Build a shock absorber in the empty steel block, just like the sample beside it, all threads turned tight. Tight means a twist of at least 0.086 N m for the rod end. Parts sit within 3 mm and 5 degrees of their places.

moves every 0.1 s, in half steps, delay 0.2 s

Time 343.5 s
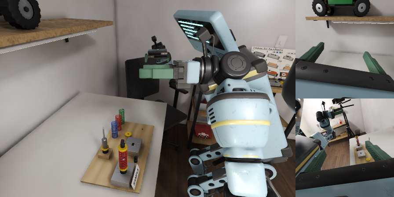C528 R519559471493508401401511508110e564618545 L502536350400508504506522597110e562589297

hold
B498498500
B492492500
B484484500
B477477500
B472472500
B469469500
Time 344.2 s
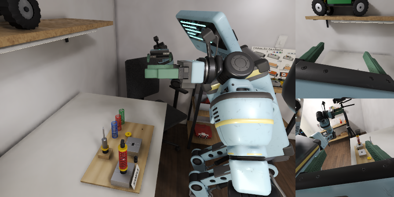C528 R524560473493508401401511508110e568618547 L507536353400508504506522597110e566589300

B467468500
B468469500
B471471500
B477477500
B484484500
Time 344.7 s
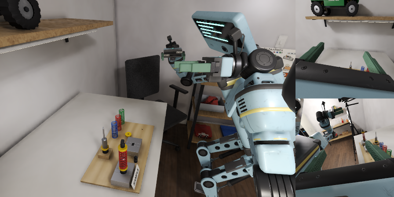C528 R546559485493508401401511508110e588618558 L529536365400508504506523597110e586589311

B491491500
hold
hold
hold
hold
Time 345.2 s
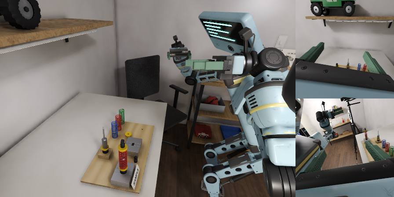C528 R553559490493508401401511508110e598618564 L536536369400508504506523597110e596589316

hold
L481516504503498496460
L458536508503494493460
L439552513506490489460
L430564517509490487460
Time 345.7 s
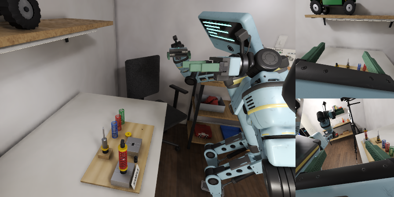C528 R553559490493508401401511508110e597618563 L533538370401510503505521598099e596589316

L427572519509490485469
L429578519507488483500
L433580520507488485500
L437582523509490485500
L441586523509490485500
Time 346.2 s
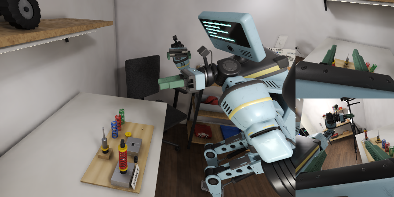C528 R553559490493508401401511508110e597618564 L513559375403524493496514599046e595580316

L443588524509488485500
L445588524509488483500
L448590525509490483500
L451590523509490485500
L451592521509490485500
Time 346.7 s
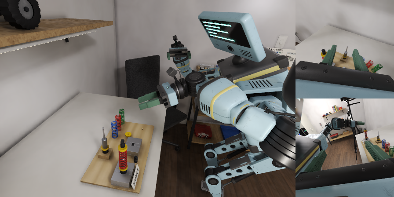C528 R553559490493508401401511508110e597618564 L499580380408537486487507599046e590563321

L451592521509490483500
L451592521509488483500
L452592517509488485500
L451588513507490485500
L458566506506494489500
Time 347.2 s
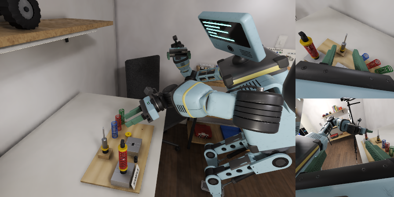C528 R553559490493508401401511508110e597618564 L486605385416551479477502597046e573551335

L467544500505496495500
L482520497
L494506499
hold
hold
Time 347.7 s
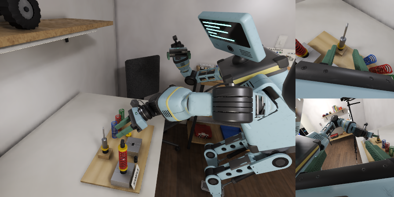C528 R553559490493508401401511508110e597618564 L477619386421557478472500596046e563553344

L483516491497494504500
L465532483497488507500
L451544479497488507500
L447542478497490507500
L453536479
L460526484
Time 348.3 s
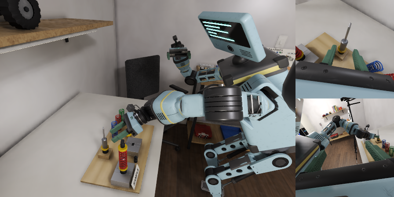C528 R553560490493508401401511508110e597618564 L469625382420553470465501594046e556558350

L468520488
L477516492
L487508495
L496502499
hold
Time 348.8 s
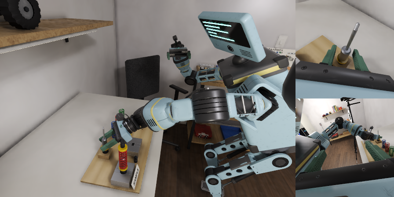C528 R553560490493508401401511508110e597618564 L460632378420551469464501593046e553561354

hold
L500500498500500500460
L500500498500500500460
L500500498500500500461
hold
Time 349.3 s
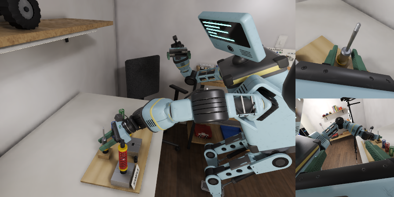C528 R553560490493508401401511508110e597618564 L460632378420551469464501593025e553561353

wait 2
L500498500
L500486500
L500470500
L506458503
L511456504
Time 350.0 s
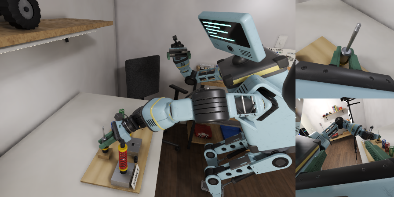C528 R553560490493508401401511508110e597618564 L460630378420551469464501593021e553561353

L519466506
L523480506
L515492505
L506498503
hold
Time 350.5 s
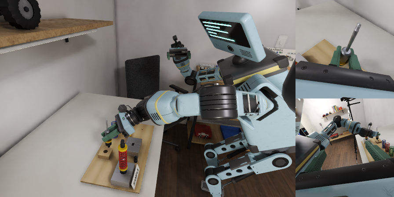C528 R553559490493508401401511508110e597618564 L464621379420551469464501593021e557556350

hold
L517500509498512500500
L535498517498526500500
L547498521500534502500
L548498523500536500500
L550500526500536500500
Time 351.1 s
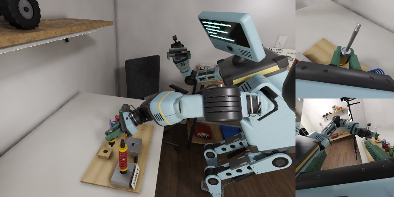C528 R553560490493508401401511508110e597618564 L469621382417551479476502597021e562556343

L550500526500536500500
L552500524500536500500
L551500522500536500500
L545504521500532500500
L537510517500526500500
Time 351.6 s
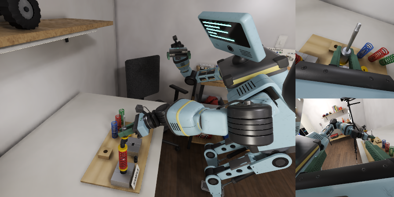C528 R553560490493508401401511508110e597618564 L482621388414551505506501600021e572560332

L520508510500514500500
hold
L500500502
hold
hold
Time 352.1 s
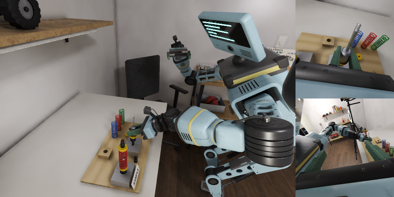C528 R553559490493508401401511508110e597618564 L489623392417551521525501597021e580566325

L500504500500500498500
L500510500
L500512500
L500512500
L500510500
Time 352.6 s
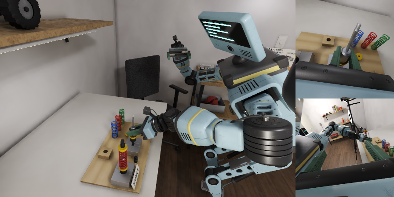C528 R553559490493508401401511508110e597618564 L489624393417552521525501597021e579565325

L500510500
L500510500
L500512500
L500512500
L500512500
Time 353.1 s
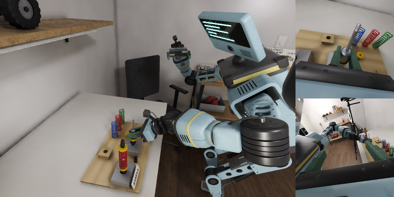C528 R553560490493508401401511508110e597618564 L489627392417552521525501597021e578566326

L500510500
L500510500
L500506500
L500500500
hold
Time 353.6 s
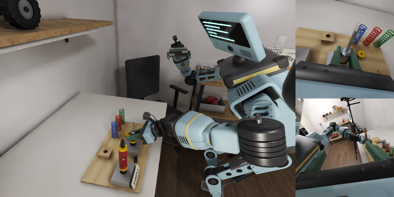C528 R553559490493508401401511508110e597618564 L489629393417551521525501597021e577568326

hold
hold
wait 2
L500500500500500500525
hold
L500500498
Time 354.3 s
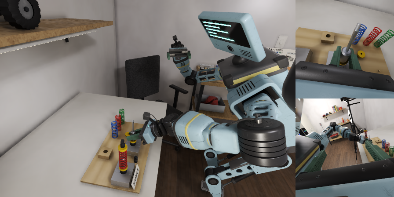C528 R553560490493508401401511508110e597618564 L489629393417552521525501597031e577567326

hold
L502498498
L517490495
L534478490
L549470489500498500500
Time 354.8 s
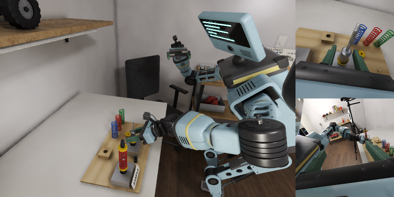C528 R553560490493508401401511508110e597618564 L490629392417552521525501597046e578568326

L554468496
L552470528500496500500
L543476565500492500500
L512488586500490500500
L481500590502490498500
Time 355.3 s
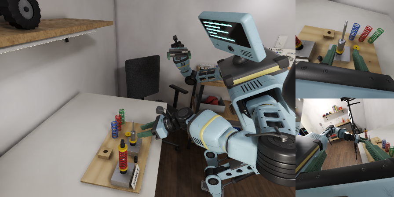C528 R553559489493508401401511508110e597618563 L503621395416552519522500597046e587573320

L455512585502492498500
L438520578502492500500
L424526569500490500500
L415530559500490500500
L416532543502492500500
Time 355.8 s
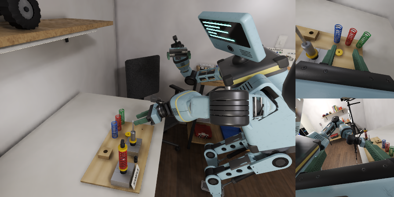C528 R553559490493508401401511508110e597618564 L491624418415552510512500599046e557555350

L422536524502494500500e465536544
L433534512e475546524
L444530504e484546509
L457522500e488538508
L468520498
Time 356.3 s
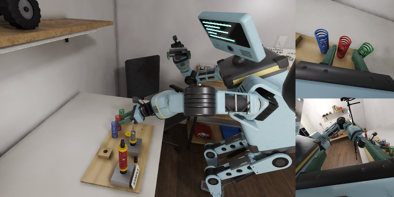C528 R553559490493508401401511508110e597618564 L473632425415552506507499600046e548562362

L480510498
L492504499
hold
hold
L499498496498498500497
L497496493496498501500
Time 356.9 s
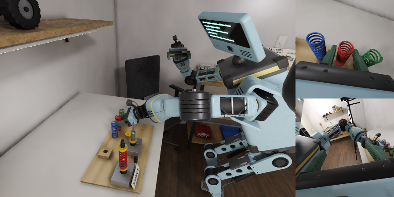C528 R553559490493508401401511508110e597618564 L467636425414551507507499600046e546568364

L497496495
L498498498
hold
hold
hold
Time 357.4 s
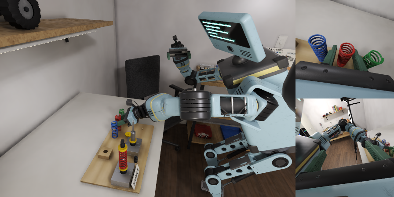C528 R553559490493508401401511508110e597618564 L466635424414551505507501600043e546567364

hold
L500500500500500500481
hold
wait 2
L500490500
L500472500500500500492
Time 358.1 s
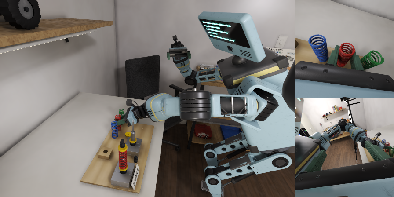C528 R553559490493508401401511508110e597618564 L466635424414551505507501600030e546567364

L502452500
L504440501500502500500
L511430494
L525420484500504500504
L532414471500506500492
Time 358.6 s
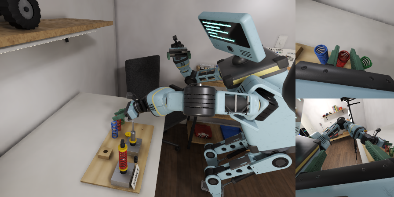C528 R553559490493508401401511508110e597618564 L467624424414551506507501600030e548562363

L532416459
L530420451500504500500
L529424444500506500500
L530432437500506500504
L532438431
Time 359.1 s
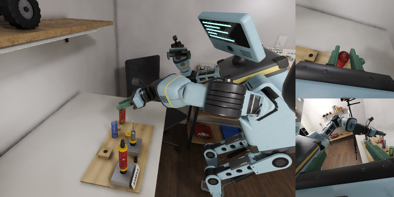C528 R553560490493508401401511508110e597618564 L475602414415551510512501599029e559552349

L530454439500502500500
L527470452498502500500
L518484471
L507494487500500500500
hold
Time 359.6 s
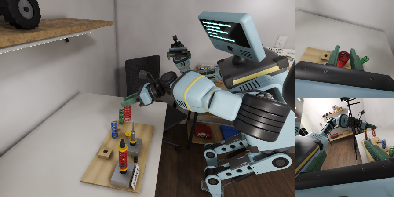C528 R553559490493508401401511508110e597618564 L484589399415551512515501599029e576554331

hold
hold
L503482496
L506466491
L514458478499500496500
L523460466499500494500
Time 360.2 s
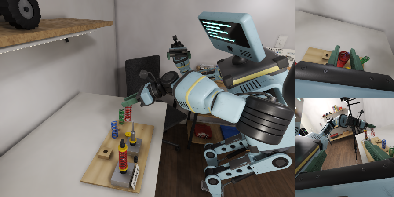C528 R553560490493508401401511508110e597618564 L484588398415551512515501599029e577554331

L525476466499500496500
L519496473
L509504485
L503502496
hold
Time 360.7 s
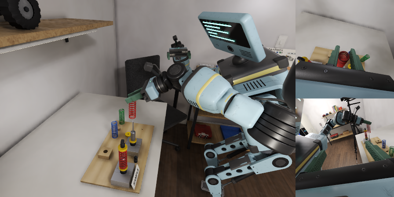C528 R553559490493508401401511508110e597618564 L489581391417554512515501599029e583557326

hold
L501520504
L503544507498500498500
L501562504
L502568502
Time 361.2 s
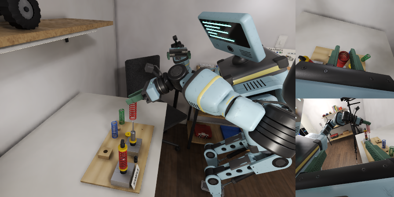C528 R553559490493508401401511508110e597618564 L489583391417554512515502599029e583558325

L502562500
L500550498
L500544500
L500542500
L500544500
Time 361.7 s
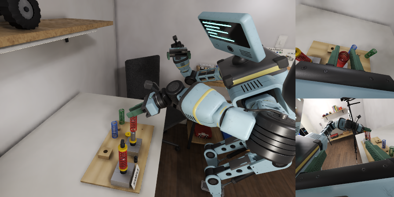C528 R553559490493508401401511508110e597618564 L490600392417555512515502599029e582563325

L500544500
L500534500
L502522500
L502510500
hold
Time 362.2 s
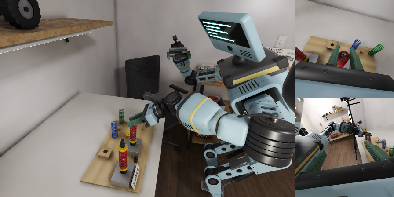C528 R553560490493508401401511508110e597618564 L490610392417555512515502599029e580565325

hold
L500500500500500500514
hold
hold
hold
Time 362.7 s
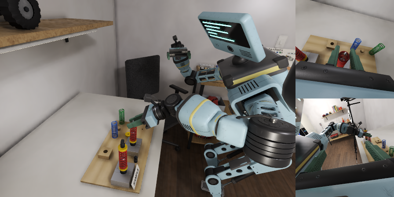C528 R553559490493508401401511508110e597618564 L490611392417555512515502599042e580565325

L509494498
L525482495
L542474496500498500500
L549472497500496500500
L552486516500488500500
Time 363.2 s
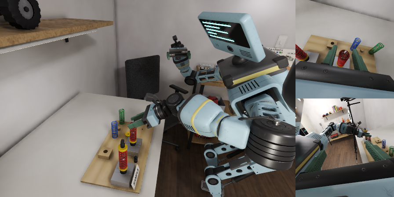C528 R553560490493508401401511508110e597618564 L492609391417555512515502599043e582567323

L551510544500476498500
L538534566501468496500
L520552575501466496500
L502566574503466496500
L489574569503464494500
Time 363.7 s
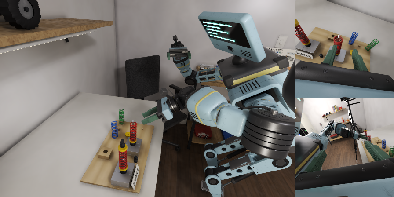C528 R553559490493508401401511508110e597618564 L506610401417556496496502600043e569554337

L478576561503464494500e406522629
L471576556503466496500e423560605
L468570539502470498500e444580571
L470554519502478498500e468566541
L479532504502486498500
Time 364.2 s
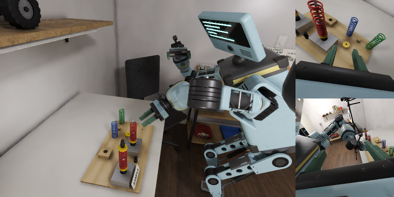C528 R553559490493508401401511508110e597618564 L501627416424558473467501594043e549558364

hold
hold
L498498500
L498500500
L491504496
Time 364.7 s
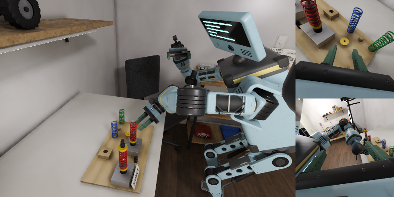C528 R553559490493508401401511508110e598618563 L497635418428560464456501590043e544567370

L478510488498500500500
L467518481
L459524478
L461526480
L472522485
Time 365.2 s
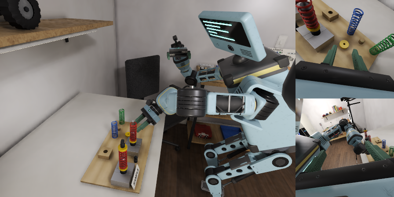C528 R553559490493508401401511508110e598618563 L493637416428559464456501590043e544568370

L480518488
L481514490
L487510493
hold
hold
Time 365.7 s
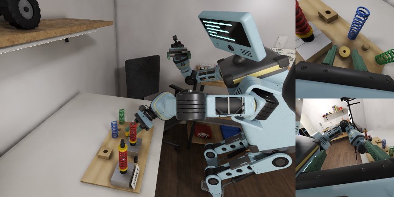C528 R553559490493508401401511508110e598618563 L485643411428559464456501590043e544571369

hold
L500500502500500502482
hold
hold
hold
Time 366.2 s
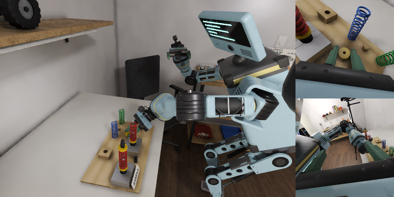C528 R553559490493508401401511508110e598618563 L484643412428559464456501590032e544571369

L500488500
L502466500500498498500
L502438498500496500490
L505412495500494500500e513460484
L509400487498490500500e519454477
L510396480500490500500e521454477
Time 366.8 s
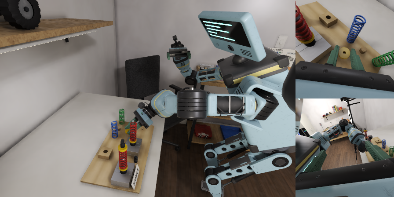C528 R553560490493508401401511508110e598618563 L485636412428559463455501589032e545567368

L511398472500490500500e526452470
L513398462500490500500e528458469
L516410448498490500500
L519420434500490502500
L519450430500490502500
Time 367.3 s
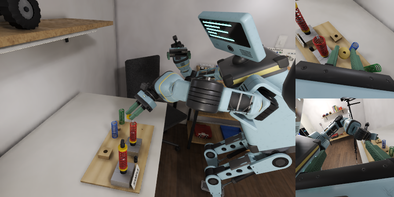C528 R553560490493508401401511508110e597618563 L488609405432559457447501585031e551555360

L519486441500492500500
L511506461
L503506484498498500500
L501502496
hold
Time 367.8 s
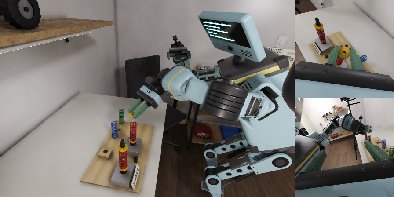C528 R553559490493508401401511508110e597618564 L492599390435559452442501581031e560553348

hold
L500502500
L502508498502500500500
L502512498
L500512498
L500510500
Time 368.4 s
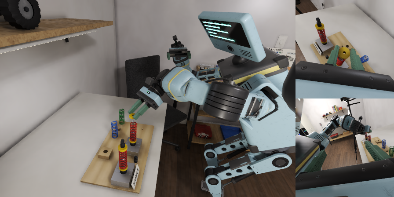C528 R553560490493508401401511508110e597618564 L493600389435559452441501581031e560553347

L500510500
L500510500
L500512500502500498500
L500512500
L500512500500500500500
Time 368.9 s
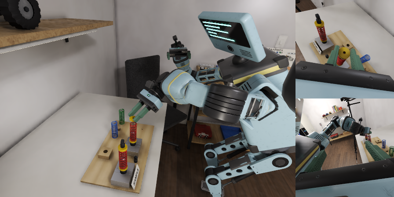C528 R553559490493508401401511508110e597618564 L493603389435559452441501581031e559554348

L500512500
L500512500
L500510500
L500510500
L500510500
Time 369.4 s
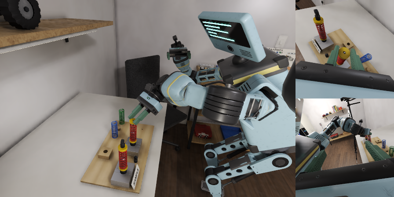C528 R553560490493508401401511508110e597618564 L493606389435559452441501581031e559555348

hold
hold
L500500500
hold
hold
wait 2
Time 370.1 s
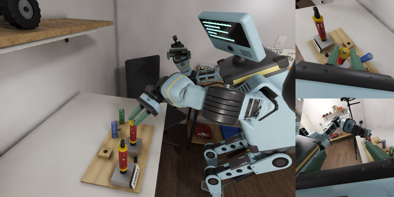C528 R553560490493508401401511508110e597618564 L493607389435559452441501581031e559555348

hold
L500500500500500500511
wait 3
L507494505
L520482514
L533472520502498498500
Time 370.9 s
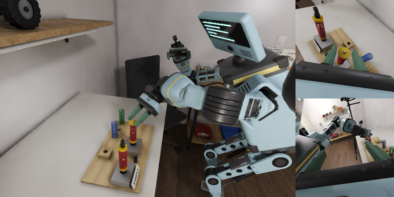C528 R553559490493508401401511508110e597618564 L493607389435559452441501581042e559555348

L543468520507492495500
L546472507514486492500
L545480486518482489500
L543490465523478486500
L539498455525476486500
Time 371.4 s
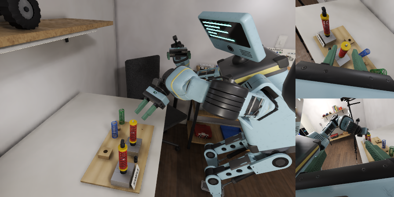C528 R553559490493508401401511508110e597618564 L502601393439564452437498578042e560551348

L532506449525474486500
L524516448523476486500
L516524448523476486500
L507530452525476486500
L498538457525476486500
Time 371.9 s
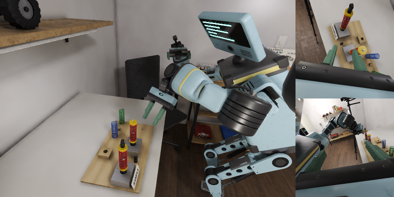C528 R553559490493508401401511508110e597618564 L511601382458580457421492561042e569555337

L491544464523476486500e510534481
L483546472523476486500
L477548481525476486500
L473550491525478486500
L472550497523478486500
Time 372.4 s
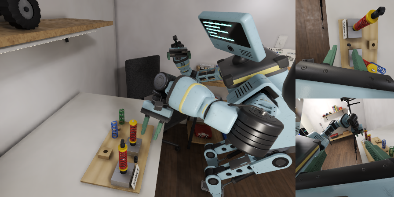C528 R553559490493508401401511508110e597618564 L510613371480594471408491537042e573564330

L471550503523476486500
L470550507525476488500
L472548509525478488500
L476542510520482490500
L484532507514486492500
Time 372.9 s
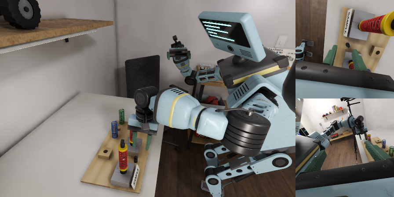C528 R553560490493508401401511508110e597618564 L502626371496600491401498514042e567567334

L493516505
hold
hold
hold
L500522502502502500483
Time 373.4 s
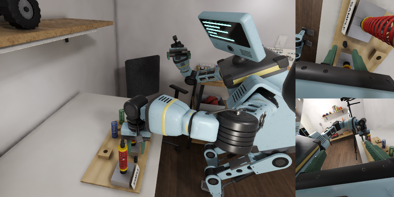C528 R553559490493508401401511508110e597618564 L500632372501600499400502506042e565568336

L499544504
L500552502e496524499
L498546502e496520501
L500538500
L500528500
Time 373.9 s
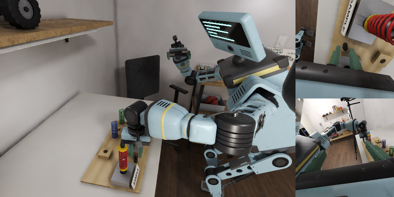C528 R553559490493508401401511508110e597618564 L499640373501600500400501507025e564572336

L500516500
L500506500
hold
hold
L500500500500502500475
hold
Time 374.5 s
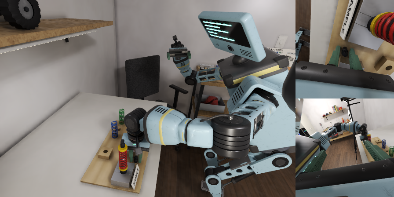C528 R553559490493508401401511508110e597618564 L499645373501600500400501507025e564573336

hold
hold
L500488500
L500466498500502500500
L503444493500512500500
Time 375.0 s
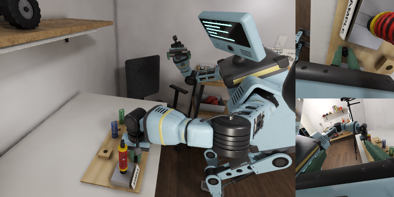C528 R553560490493508401401511508110e597618563 L499645373501600500400501508016e564572336

L509432483500524500500
L512426478500532500500
L513422476500536500500
L512422482500536500500e514492488
L507422493500536500500
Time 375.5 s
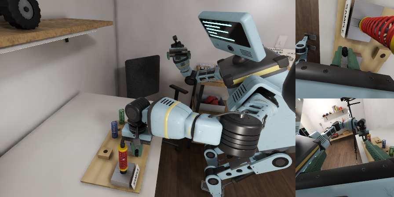C528 R553559490493508401401511508110e597618564 L501631370501600500403501523016e568568333

L500424508500536500500
L493424527498536500500
L488432542498536500500
L484444554500536500500
L478454561500536500500
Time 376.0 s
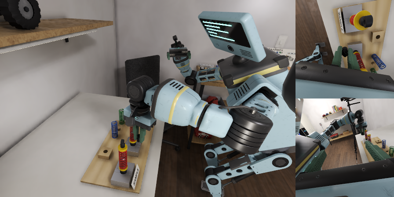C528 R553559490493508401401511508110e597618563 L501608371501600500418501557016e567561336

L475462567500538500500
L477476565500534500500e466484549
L481494555500528500500e472496539
L489504539500518500500
L495502517
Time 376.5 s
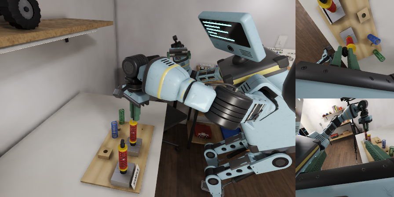C528 R553560490493508401401511508110e597618564 L496598387501600499441501581016e558556348

hold
L500500498502500500500
hold
hold
L500502500
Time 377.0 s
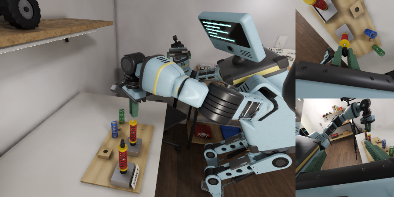C528 R553559490493508401401511508110e597618564 L495598391501600500446501584016e557555350

L500508500
L500512500498498500500
L498512498
L498510500
L500512500
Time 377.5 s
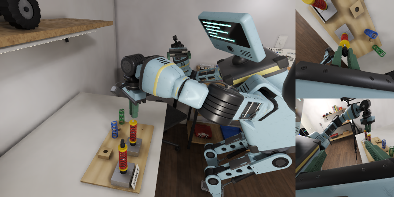C528 R553559490493508401401511508110e597618564 L494600391501600500445501584016e557556349

L500512500
L500512498
L500510500
L500510500
L500510500
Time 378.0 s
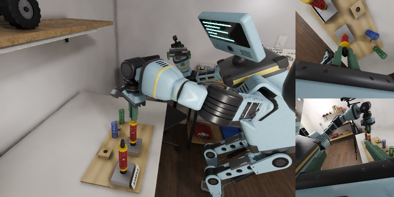C528 R553560490493508401401511508110e597618564 L494603390501600499445501584016e557557349

L500512500
L500510500
L500506500
L500500500
hold
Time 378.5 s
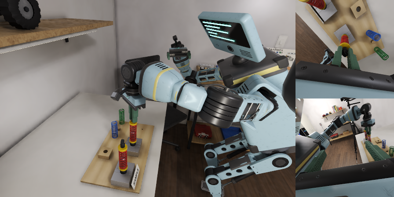C528 R553560490493508401401511508110e597618564 L494605390501600499445501584016e557558349

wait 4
L500500500500548498500
L500500500500594498500
L500500500500610500500e498510498
L500500500500610500500
L500500500500612500500
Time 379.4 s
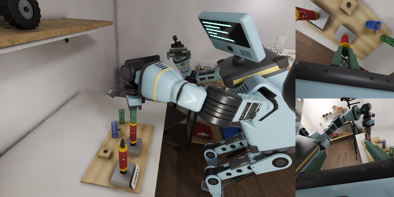C528 R553559490493508401401511508110e597618564 L494605391501600499496501600016e557558349

L500500500500612500500e498506500
L500500500500612498500
L500500500500612498500
L500500500500614498500e498508500
L502500500502614498500
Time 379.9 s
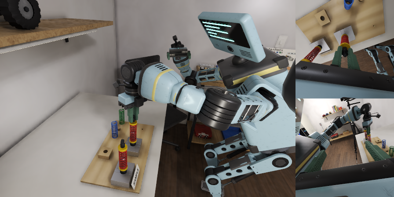C528 R553560490493508401401511508110e597618564 L494605390501600499584500554016e557559349

L502500500502612498500
L502500500500612498500e498508500
L500500500500612498500
L500502500500612498500
L500500500500612498500e498506502
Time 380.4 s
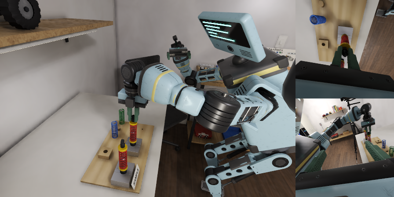C528 R553559490493508401401511508110e597618564 L494605391501600499589499454016e556561348

L502500500500614498500
L500502498500614498500
L500502498500612500500e498506500
L500502500500612500500
L500502500500604498500e498506502
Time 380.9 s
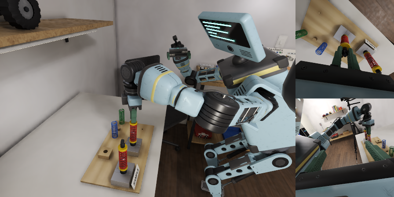C528 R553560490493508401401511508110e597618564 L494605390502600499515499401016e556562348

L500500500500566498500
L500500500500526500500
hold
hold
L500500500500500500510
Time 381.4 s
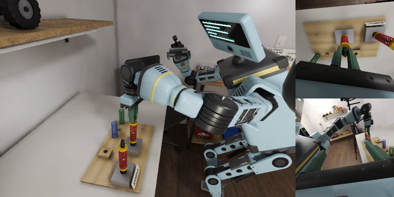C528 R553560490493508401401511508110e597618564 L494605390502600499455499411016e556563348

L500500500500500500509
hold
hold
L500500500502492500500
L500500500500454500500
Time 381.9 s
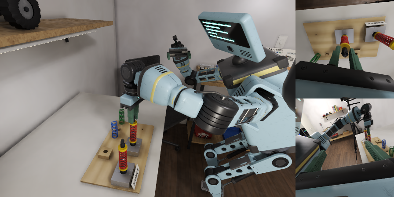C528 R553559490493508401401511508110e597618564 L494605390502600498455499411025e556563348

L500500500500412500500e500500500
L500500500500392502500
L500502500500390500500
L500500500500388500500e500498500
L500500500498386500500
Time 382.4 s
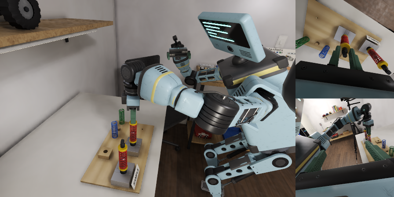C528 R553560490493508401401511508110e597618564 L494605390501600499517499402025e556563348

L500500500498388500500
L500498500500388502500e502496498
L500500500500388502500
L500500500500388500500
L500498500500388500500e500498500
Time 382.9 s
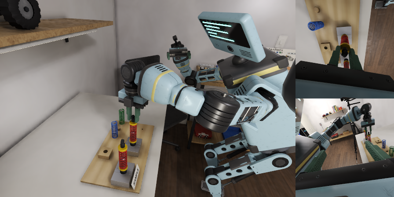C528 R553560490493508401401511508110e597618564 L494606390501600499597498475025e556561348

L500500500500390500500
L500502500500388502500
L500500500498388502500e502494500
L500500500500388500500
L500500500500388500500
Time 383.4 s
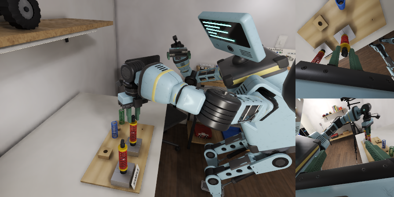C528 R553559490493508401401511508110e597618564 L494605390501600499571500571025e557559348

L500500500500388500500e500496502
L500500500500388500500
L500500500498388500500
L500498500498388502500e502494500
L500500500500388502500
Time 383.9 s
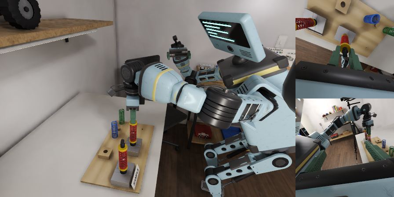C528 R553560490493508401401511508110e597618564 L494605390502600499485501599025e557558349

L500502500500388500500
L500500500500390500500e502492502
L500498500500388500500
L500500500500388500500e502496500
L500500500500388500500
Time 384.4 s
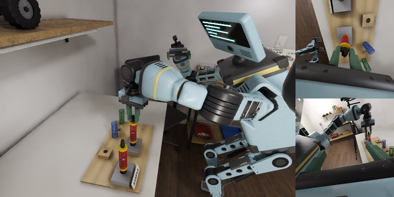C528 R553560490493508401401511508110e597618564 L494605390502600499404502527025e558556349

L500500500498388500500
L500498500498396502500e502492502
L500500500500434502500
L500502500500476500500
L500500500
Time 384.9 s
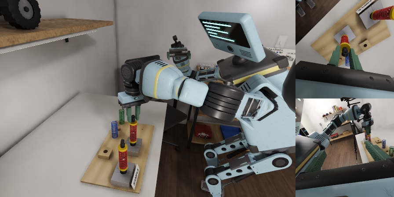C528 R553560490493508401401511508110e597618564 L494605391501600499417500444025e558554350

hold
L500500500500500500475
hold
hold
hold
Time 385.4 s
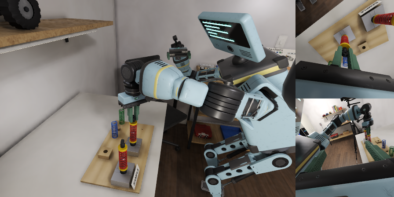C528 R553559490493508401401511508110e597618564 L494605391501600499420500440016e558554350

L500500500500508500500
L500500500500546500500
L500500500500588500500e499510496
L500500500500608500500
L500500500500610498500
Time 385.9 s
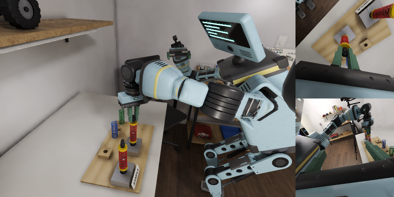C528 R553559490493508401401511508110e597618564 L494605390501600499408501460015e558554350

L500500500500612498500e498512498
L500500500500612498500
L500500500500610498500
L502500500500610498500
L502500500500612498500e498510498
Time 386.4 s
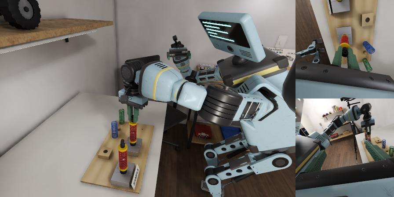C528 R553560490493508401401511508110e597618564 L494605390501600499419502558015e557557349

L502500498500612498500
L502500498500612498500
L502500500500612498500e496508501
L502500500498612498500
L502500500498612498500
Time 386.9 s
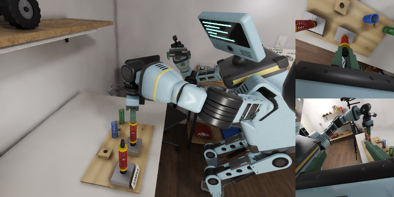C528 R553560490493508401401511508110e597618564 L494605390500600499508501600015e557558348

L502500498498610498500e496508501
L500500498498612498500
L500500498500610498500
L500500498498610498500e498508502
L502500500498612498500
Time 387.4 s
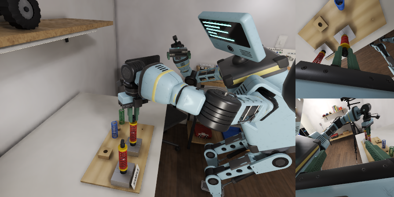C528 R553559490493508401401511508110e597618563 L494605390501600500594499534015e557560348

L500500500498614498500
L500500500500612498500e500504500
L500500498500612498500
L502500498500612500500e496510499
L502500500500610500500
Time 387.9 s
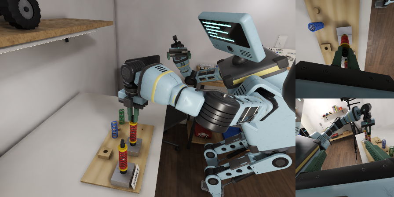C528 R553559490493508401401511508110e597618564 L494605391501600499584499445015e556561348

L500500500500610498500
L500500500498612498500
L500500500500612500500e498508500
L502500500500604500500
L500500500500566498500
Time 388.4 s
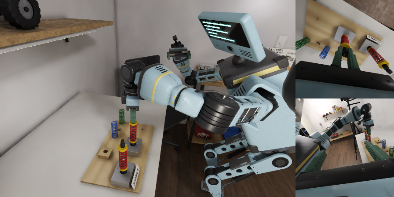C528 R553560490493508401401511508110e597618564 L494605391501600499485499401015e556563348

L500500500500524498500
hold
hold
L502500500500500500510
hold
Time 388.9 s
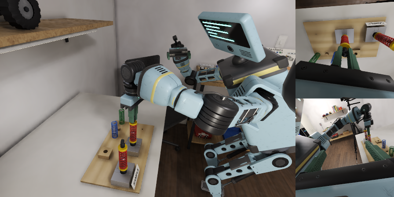C528 R553559490493508401401511508110e597618564 L494605390501600499457500410015e556563348

hold
hold
L500500500500492500500
L500500500500454500500
L500500500500412500500e500500500
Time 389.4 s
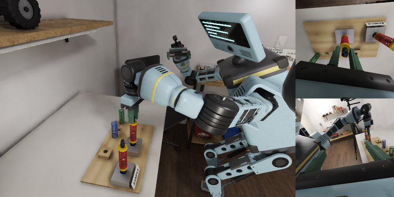C528 R553560490493508401401511508110e597618564 L494605390501600499459500409025e556563348

L500500500500392500500
L500500500500388500500
L500500500500388500500e500498500
L500500500500390500500
L498502498498388500500
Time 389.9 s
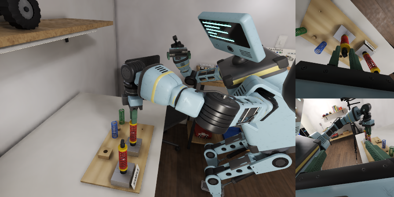C528 R553559490493508401401511508110e597618564 L495605391501600499539499408025e556562348

L498498500498388500500e502494502
L500500502500388502500
L500500500500390502500e502496498
L500498500500390500500
L500500500500388500500e500500500
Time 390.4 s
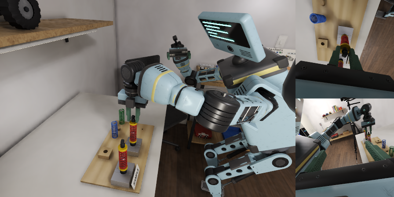C528 R553560490493508401401511508110e597618564 L494606391501600499599499487025e556561348

L500500500500388502500
L500502500500388500500
L500500500500388500500e502496500
L500500500498388500500
L500500500498390500500
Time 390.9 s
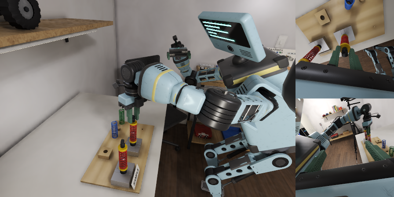C528 R553559490493508401401511508110e597618564 L494606390502600499562500579025e557559348

L500498500500388502500e502496498
L500500500500388502500
L500500500500388500500
L500498500500388500500e502490502
L500500500500388500500
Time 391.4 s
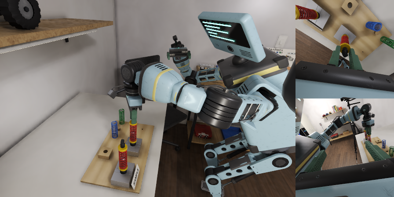C528 R553559490493508401401511508110e597618564 L494606390502600499454501589025e557557349

L500500500500390500500e502496500
L500500500498390502500
L500500500498388500500
L500500500500388500500e502494500
L500500500500388502500
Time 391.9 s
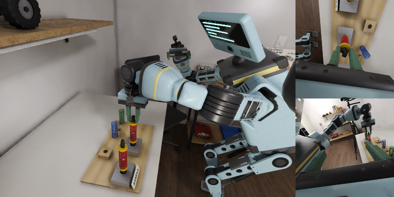C528 R553560490493508401401511508110e597618564 L494606390502600499400502506025e558555349

L500502500500396500500
L500498500500434500500e500498502
L500498500
hold
L500500500500500500500
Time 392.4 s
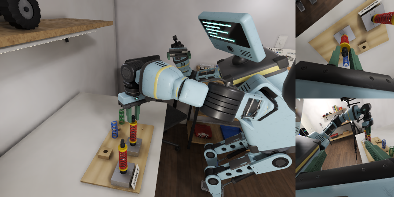C528 R553560490493508401401511508110e597618564 L494605390501600499420500440025e558554350

hold
L500500500500500500475
hold
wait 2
L500500500500508500500
L500500500500546500500
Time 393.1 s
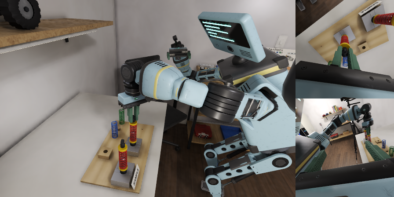C528 R553559490493508401401511508110e597618564 L494605390501600499420500440016e558554350

L500500500500588500500
L500500500500606500500e499510496
L500500500500612498500
L500500500500612498500
L502500500500612498500e498510498
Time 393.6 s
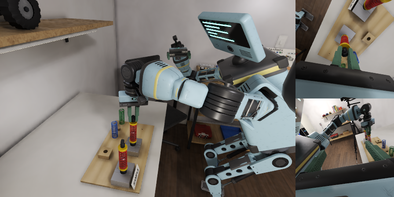C528 R553559490493508401401511508110e597618564 L494605390501600499401501489016e558555349

L502500500500612498500
L500502500500610498500
L500502500500612498500e498510500
L502502500500612500500
L500502498500612500500
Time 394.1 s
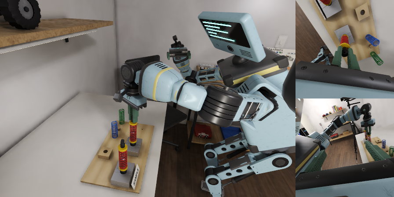C528 R553560490493508401401511508110e597618564 L494605390501600499440502580016e557557349

L500502500500610498500e498506500
L500502500500612498500
L500502500500612500500e496510499
L500502500500610500500
L500502500500612498500
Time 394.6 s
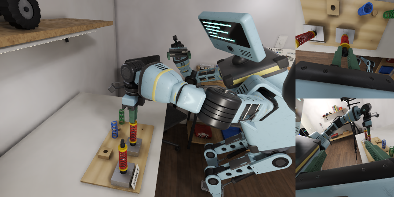C528 R553559490493508401401511508110e597618564 L494605390501600499548500588016e557559349

L500502500500612498500e498508500
L500502500500612498500
L500502500502610498500
L502502500502610498500e498508498
L502502500500612498500
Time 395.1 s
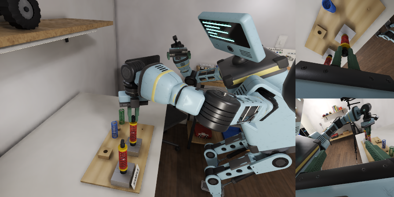C528 R553560490493508401401511508110e597618564 L494606390501600499600499504016e556561348

L500502500500614498500e498510500
L500502500500612498500
L500502498500610498500
L500502498500610500500e498506500
L500502500500610500500
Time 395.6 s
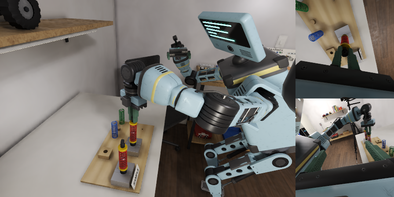C528 R553559490493508401401511508110e597618564 L494606391501600499554499416016e556562348

L500502500500612500500
L500502500500606500500e498508500
L500502500500566500500
L500502500500524500500
hold
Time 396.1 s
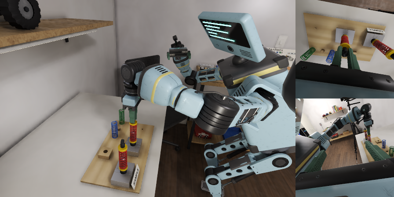C528 R553560490493508401401511508110e597618564 L494606390501600499467499406016e556563348

hold
L500502500500500500510
L500502500500500500509
hold
hold
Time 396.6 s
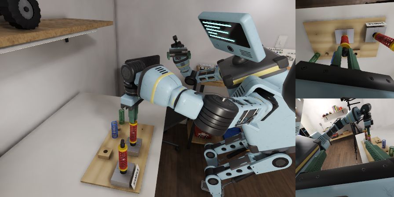C528 R553559490493508401401511508110e597618564 L494606390501600499457499410017e556564348

L500498500500492500500
L500498500500454500500
L500500500500412500500
L500500500500392500500e500500500
L500500500500388500500
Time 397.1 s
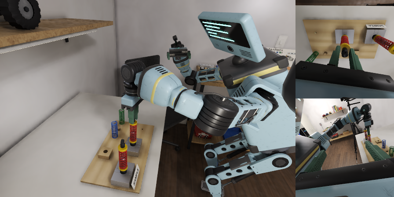C528 R553559490493508401401511508110e597618564 L494606390501600499479499402025e556563348

L500500500500390500500
L500498500500390500500
L500500500500388500500e500498500
L500500500498388500500
L498500500498388500500
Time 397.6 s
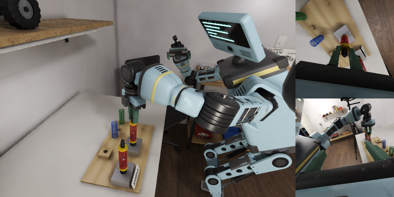C528 R553559490493508401401511508110e597618564 L495606390502600499573498431025e556562348

L500500500500390502500e502496498
L500500500500388502500
L500500500500388500500e500500500
L500500500500388500500
L500502500500388500500
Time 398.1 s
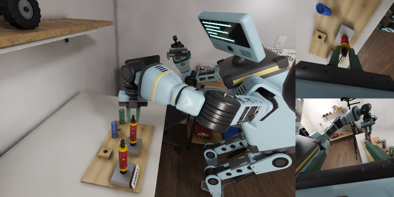C528 R553560490493508401401511508110e597618564 L494606390501600499599499517025e556561348

L500500500498390502500e502494500
L500498500498390502500
L500500500500388500500
L500500500500388500500e502496500
L500500500500388500500
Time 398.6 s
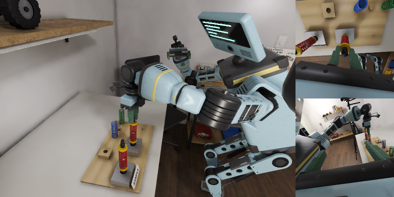C528 R553559490493508401401511508110e597618564 L494606390501600499535501594025e557559349

L500500500500390502500e500496500
L500498500500390502500
L500500500500390500500
L500500502500388500500e499494504
L500500502498388500500
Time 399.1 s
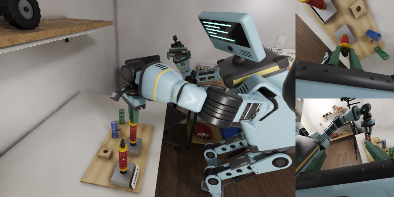C528 R553559490493508401401511508110e597618564 L494606390501600499438501578025e557557348

L500500500498388500500e499496504
L500498498500388500500
L500500498500390500500
L500500500500398502500e502494500
L500500500500434502500
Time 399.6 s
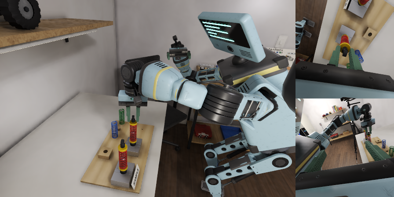C528 R553560490493508401401511508110e597618564 L494606390502600499403501476025e558555350

L500500500500476500500
L500500500
hold
L500500500500500500475
hold
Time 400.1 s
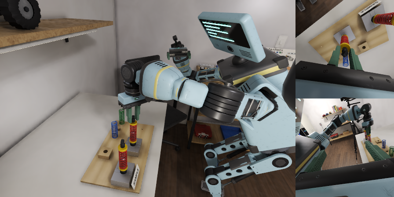C528 R553559490493508401401511508110e597618564 L494606390501600499420500440025e558554349

hold
hold
L500500500500508500500
L500500500500546500500
L500500500500588500500
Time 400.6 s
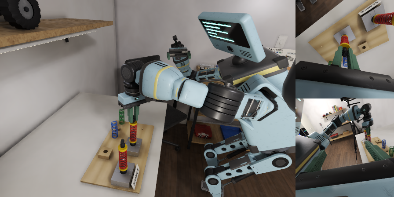C528 R553559490493508401401511508110e597618564 L494606390501600499419500441015e558554349

L500500500500608500500e496512497
L500500500500612498500
L500500500500610498500
L502500500500610498500e498508498
L502500500500612498500
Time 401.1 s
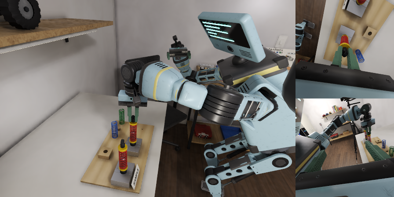C528 R553559490493508401401511508110e597618564 L494606390501600499402502521015e557556349

L502500500500612498500
L502500500500612498500e498512498
L502500500500612498500
L500502500500612498500
L500502500500612498500
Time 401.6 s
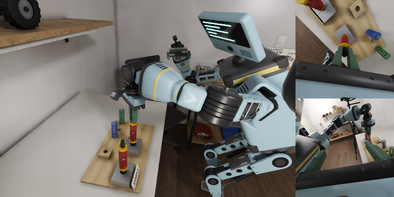C528 R553560490493508401401511508110e597618564 L494606391501600499468501595015e557559348

L502502500500610498500e496512499
L502502500500612498500
L500502498500612498500
L500502498500612498500e498508500
L500502500500610498500
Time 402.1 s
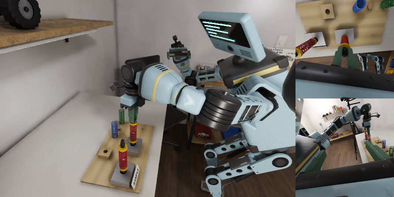C528 R553559490493508401401511508110e597618564 L494606391501600499565500576015e557560348

L500502500500612498500
L502502500500612500500e498506500
L502502500500612500500
L500502498500610498500
L500502498500610498500e496508501
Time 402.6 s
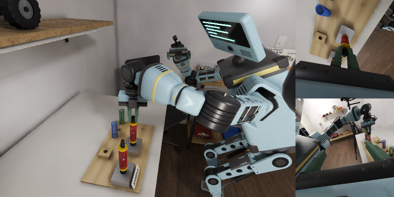C528 R553560490493508401401511508110e597618564 L494606391501600499600499493015e556561348

L500502500498612498500
L500502500498612498500
L500502500500612498500e498506502
L500502498500612498500
L500502498500610498500
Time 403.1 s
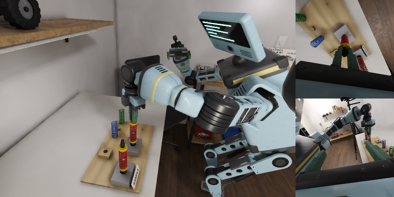C528 R553559490493508401401511508110e597618564 L494606391501600499545499411015e556562348

L502502500500604500500e498506500
L502502500500566500500
hold
hold
L500502500498500498500
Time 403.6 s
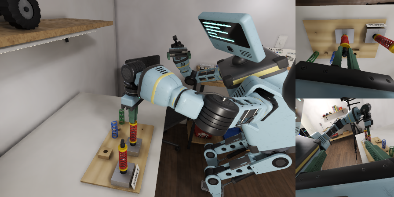C528 R553560490493508401401511508110e597618564 L494606390501600499458500409015e556564348

hold
hold
L500502500500500500510
hold
hold
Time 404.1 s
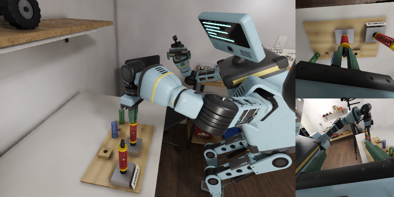C528 R553559490493508401401511508110e597618564 L494606391501600499457499410015e556564348

hold
L500498500500492500500
L500498500500454500500
L500500500500414500500e500498500
L500500500500396500500
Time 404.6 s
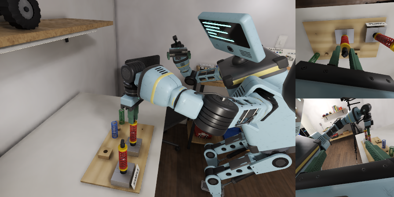C528 R553559490493508401401511508110e597618564 L494606390501600499463499407025e556563348

L500500500500390500500e502498498
L500500500500390500500
L500500500500390500500
L500498500500390500500e500500500
L500500500500390502500
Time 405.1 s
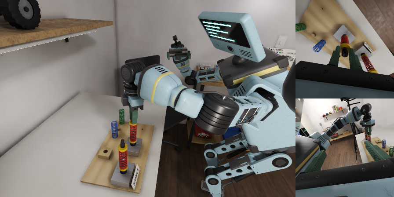C528 R553559490493508401401511508110e597618564 L494606390502600499547498412025e556562348

L500502498498390500500
L500498500500390500500
L500498502500390500500e500496502
L500500500500390502500
L500502500498390500500e502496500
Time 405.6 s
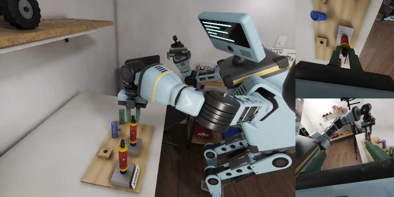C528 R553559490493508401401511508110e597618564 L494606390502600499600498504025e556561348

L500500500500390500500
L500500500500390500500e500500500
L500498500500390502500
L500500500498392502500
L500500500500390500500e500494502
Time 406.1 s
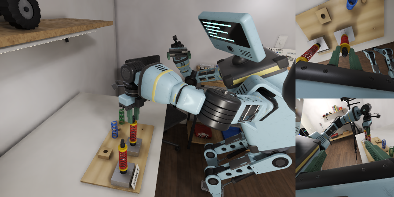C528 R553560490493508401401511508110e597618564 L494606390502600499549500587025e557560348

L500500500500390500500
L500500500500398500500
L500500500500434500500
L500500500
hold
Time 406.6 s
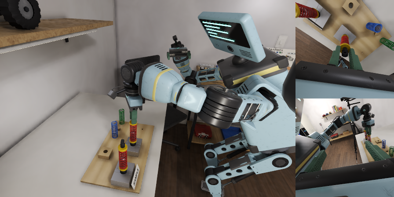C528 R553559490493508401401511508110e597618564 L494606390501600499462501593025e557558349

hold
L500500500500500500475
hold
hold
hold
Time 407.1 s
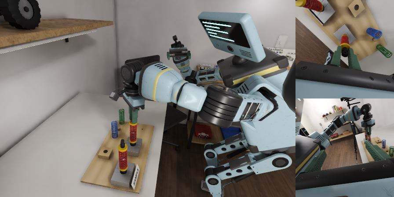C528 R553559490493508401401511508110e597618564 L494606390502600499453501588015e557557349

L500500500500524500500e498510498
L500500500500564500500
L500500500500592500500
L500500500500600500500
L500500500500602500500e498506500
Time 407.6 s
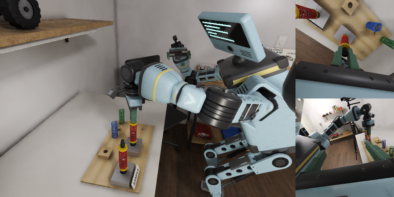C528 R553559490493508401401511508110e597618564 L494606390501600499491501600015e557558349

L500500500500602500500
L500500500500602498500e500508498
L502500500500602498500
L502500500500600498500e498512498
L502500500500602498500
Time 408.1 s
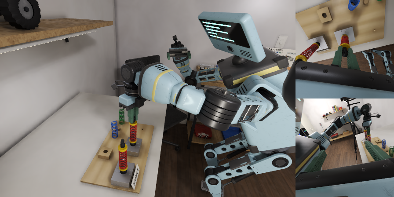C528 R553559490493508401401511508110e597618564 L494606390501600499569500573015e557560348

L500500500500602498500
L500500500500602498500
L502500500500602498500e498508500
L502500500500604498500
L502500498500602498500
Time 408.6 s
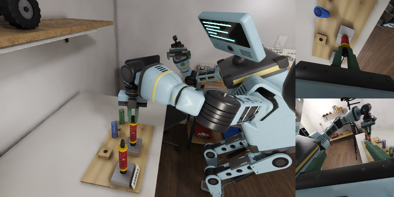C528 R553559490493508401401511508110e597618564 L494606391501600499599499487015e556561348

L500500498500602498500e498504502
L500500498498580498500
L500500500498540498500
hold
hold
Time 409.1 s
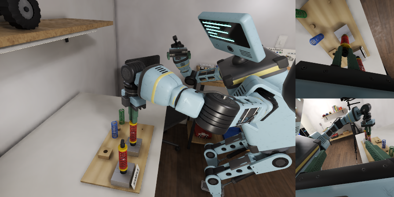C528 R553560490493508401401511508110e597618564 L494606391501600499557499418015e556562348

hold
L502500498500502498500
L502500498500516498500
L502500500498530498500
L502500500498536498500
L502500500498538498500
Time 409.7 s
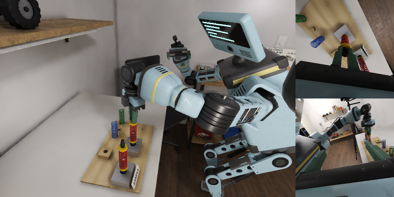C528 R553560490493508401401511508110e597618564 L494606390501600500550499413015e556562348

L502500498500538498500e498508500
L500500498500538498500
L500500498500538498500
L502500500498538498500
L502500500498538500500
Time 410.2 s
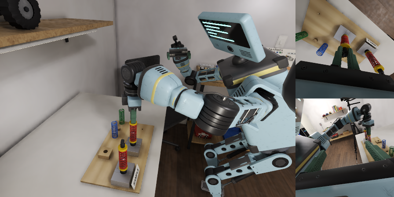C528 R553560490493508401401511508110e597618564 L494606390501600500513500401015e556563348

L502500500498538500500
L500500500500538498500
L500500500500536498500
L500500500498524498500e498508502
hold
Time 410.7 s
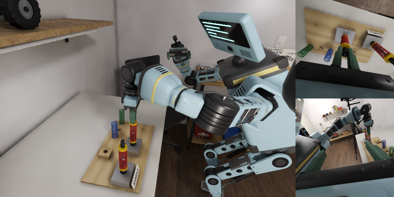C528 R553559490493508401401511508110e597618564 L494606390501600499479500402015e556563348

L502500498500502500500
hold
L500500500
L500500500498502498500
L500500500498508500500
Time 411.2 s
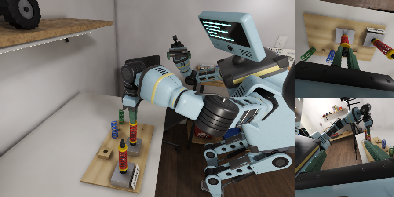C528 R553560490493508401401511508110e597618564 L494606390501600499475500403015e556564348

L500502500500514500500
L500502500500512500500
hold
hold
L500500500500492500500
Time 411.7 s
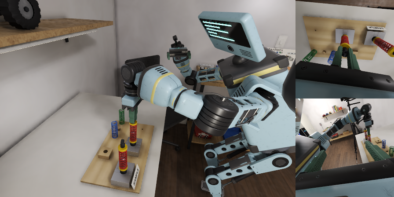C528 R553559490493508401401511508110e597618564 L494606391501600499469499405015e556564348

L500500500500484500500
L500502500500486500500
hold
hold
L500500500500494500500
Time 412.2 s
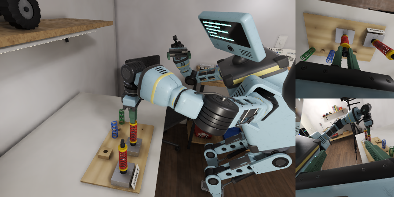C528 R553559490493508401401511508110e597618564 L494606391501600499476499403015e556563348

L500500500500490500500
hold
hold
L500500498500498500535
hold
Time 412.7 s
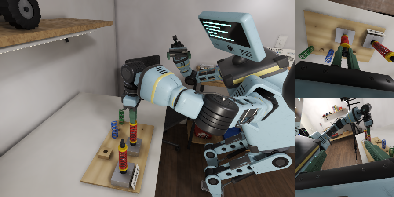C528 R553559490493508401401511508110e597618564 L494606391501600499481499402015e556563348

L500500500
hold
hold
hold
L500498500
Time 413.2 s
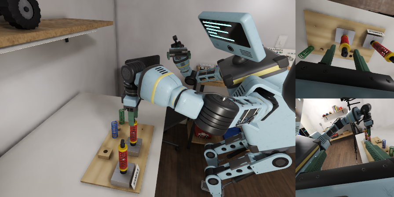C528 R553559490493508401401511508110e597618564 L494606390501600499482499402050e556563348

L500478500
L502454500
L513436507
L528432513
L550438524e517462495
L566450529e527458487
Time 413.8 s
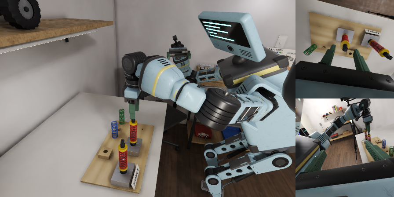C528 R553560490493508401401511508110e597618564 L496596391501600499482499402050e556560349

L563462524e523468488
L545474519e516478493
L523488508e509486498
hold
L500500500
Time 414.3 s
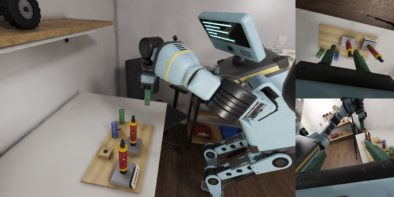C528 R553559490493508401401511508110e597618564 L510585397501600499482499402050e562551346

hold
hold
hold
hold
hold
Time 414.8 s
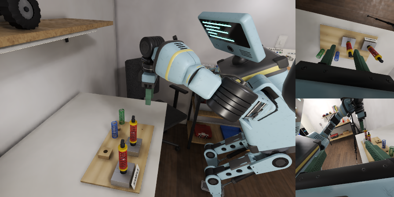C528 R553559490493508401401511508110e597618564 L510585398501600499482499402050e562550346

hold
hold
hold
hold
hold
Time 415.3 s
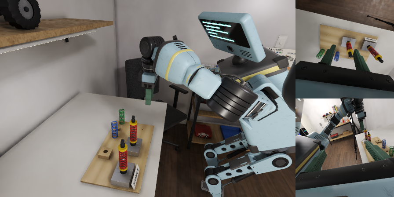C528 R553559490493508401401511508110e597618564 L510585397501600499482499402050e562550346

done
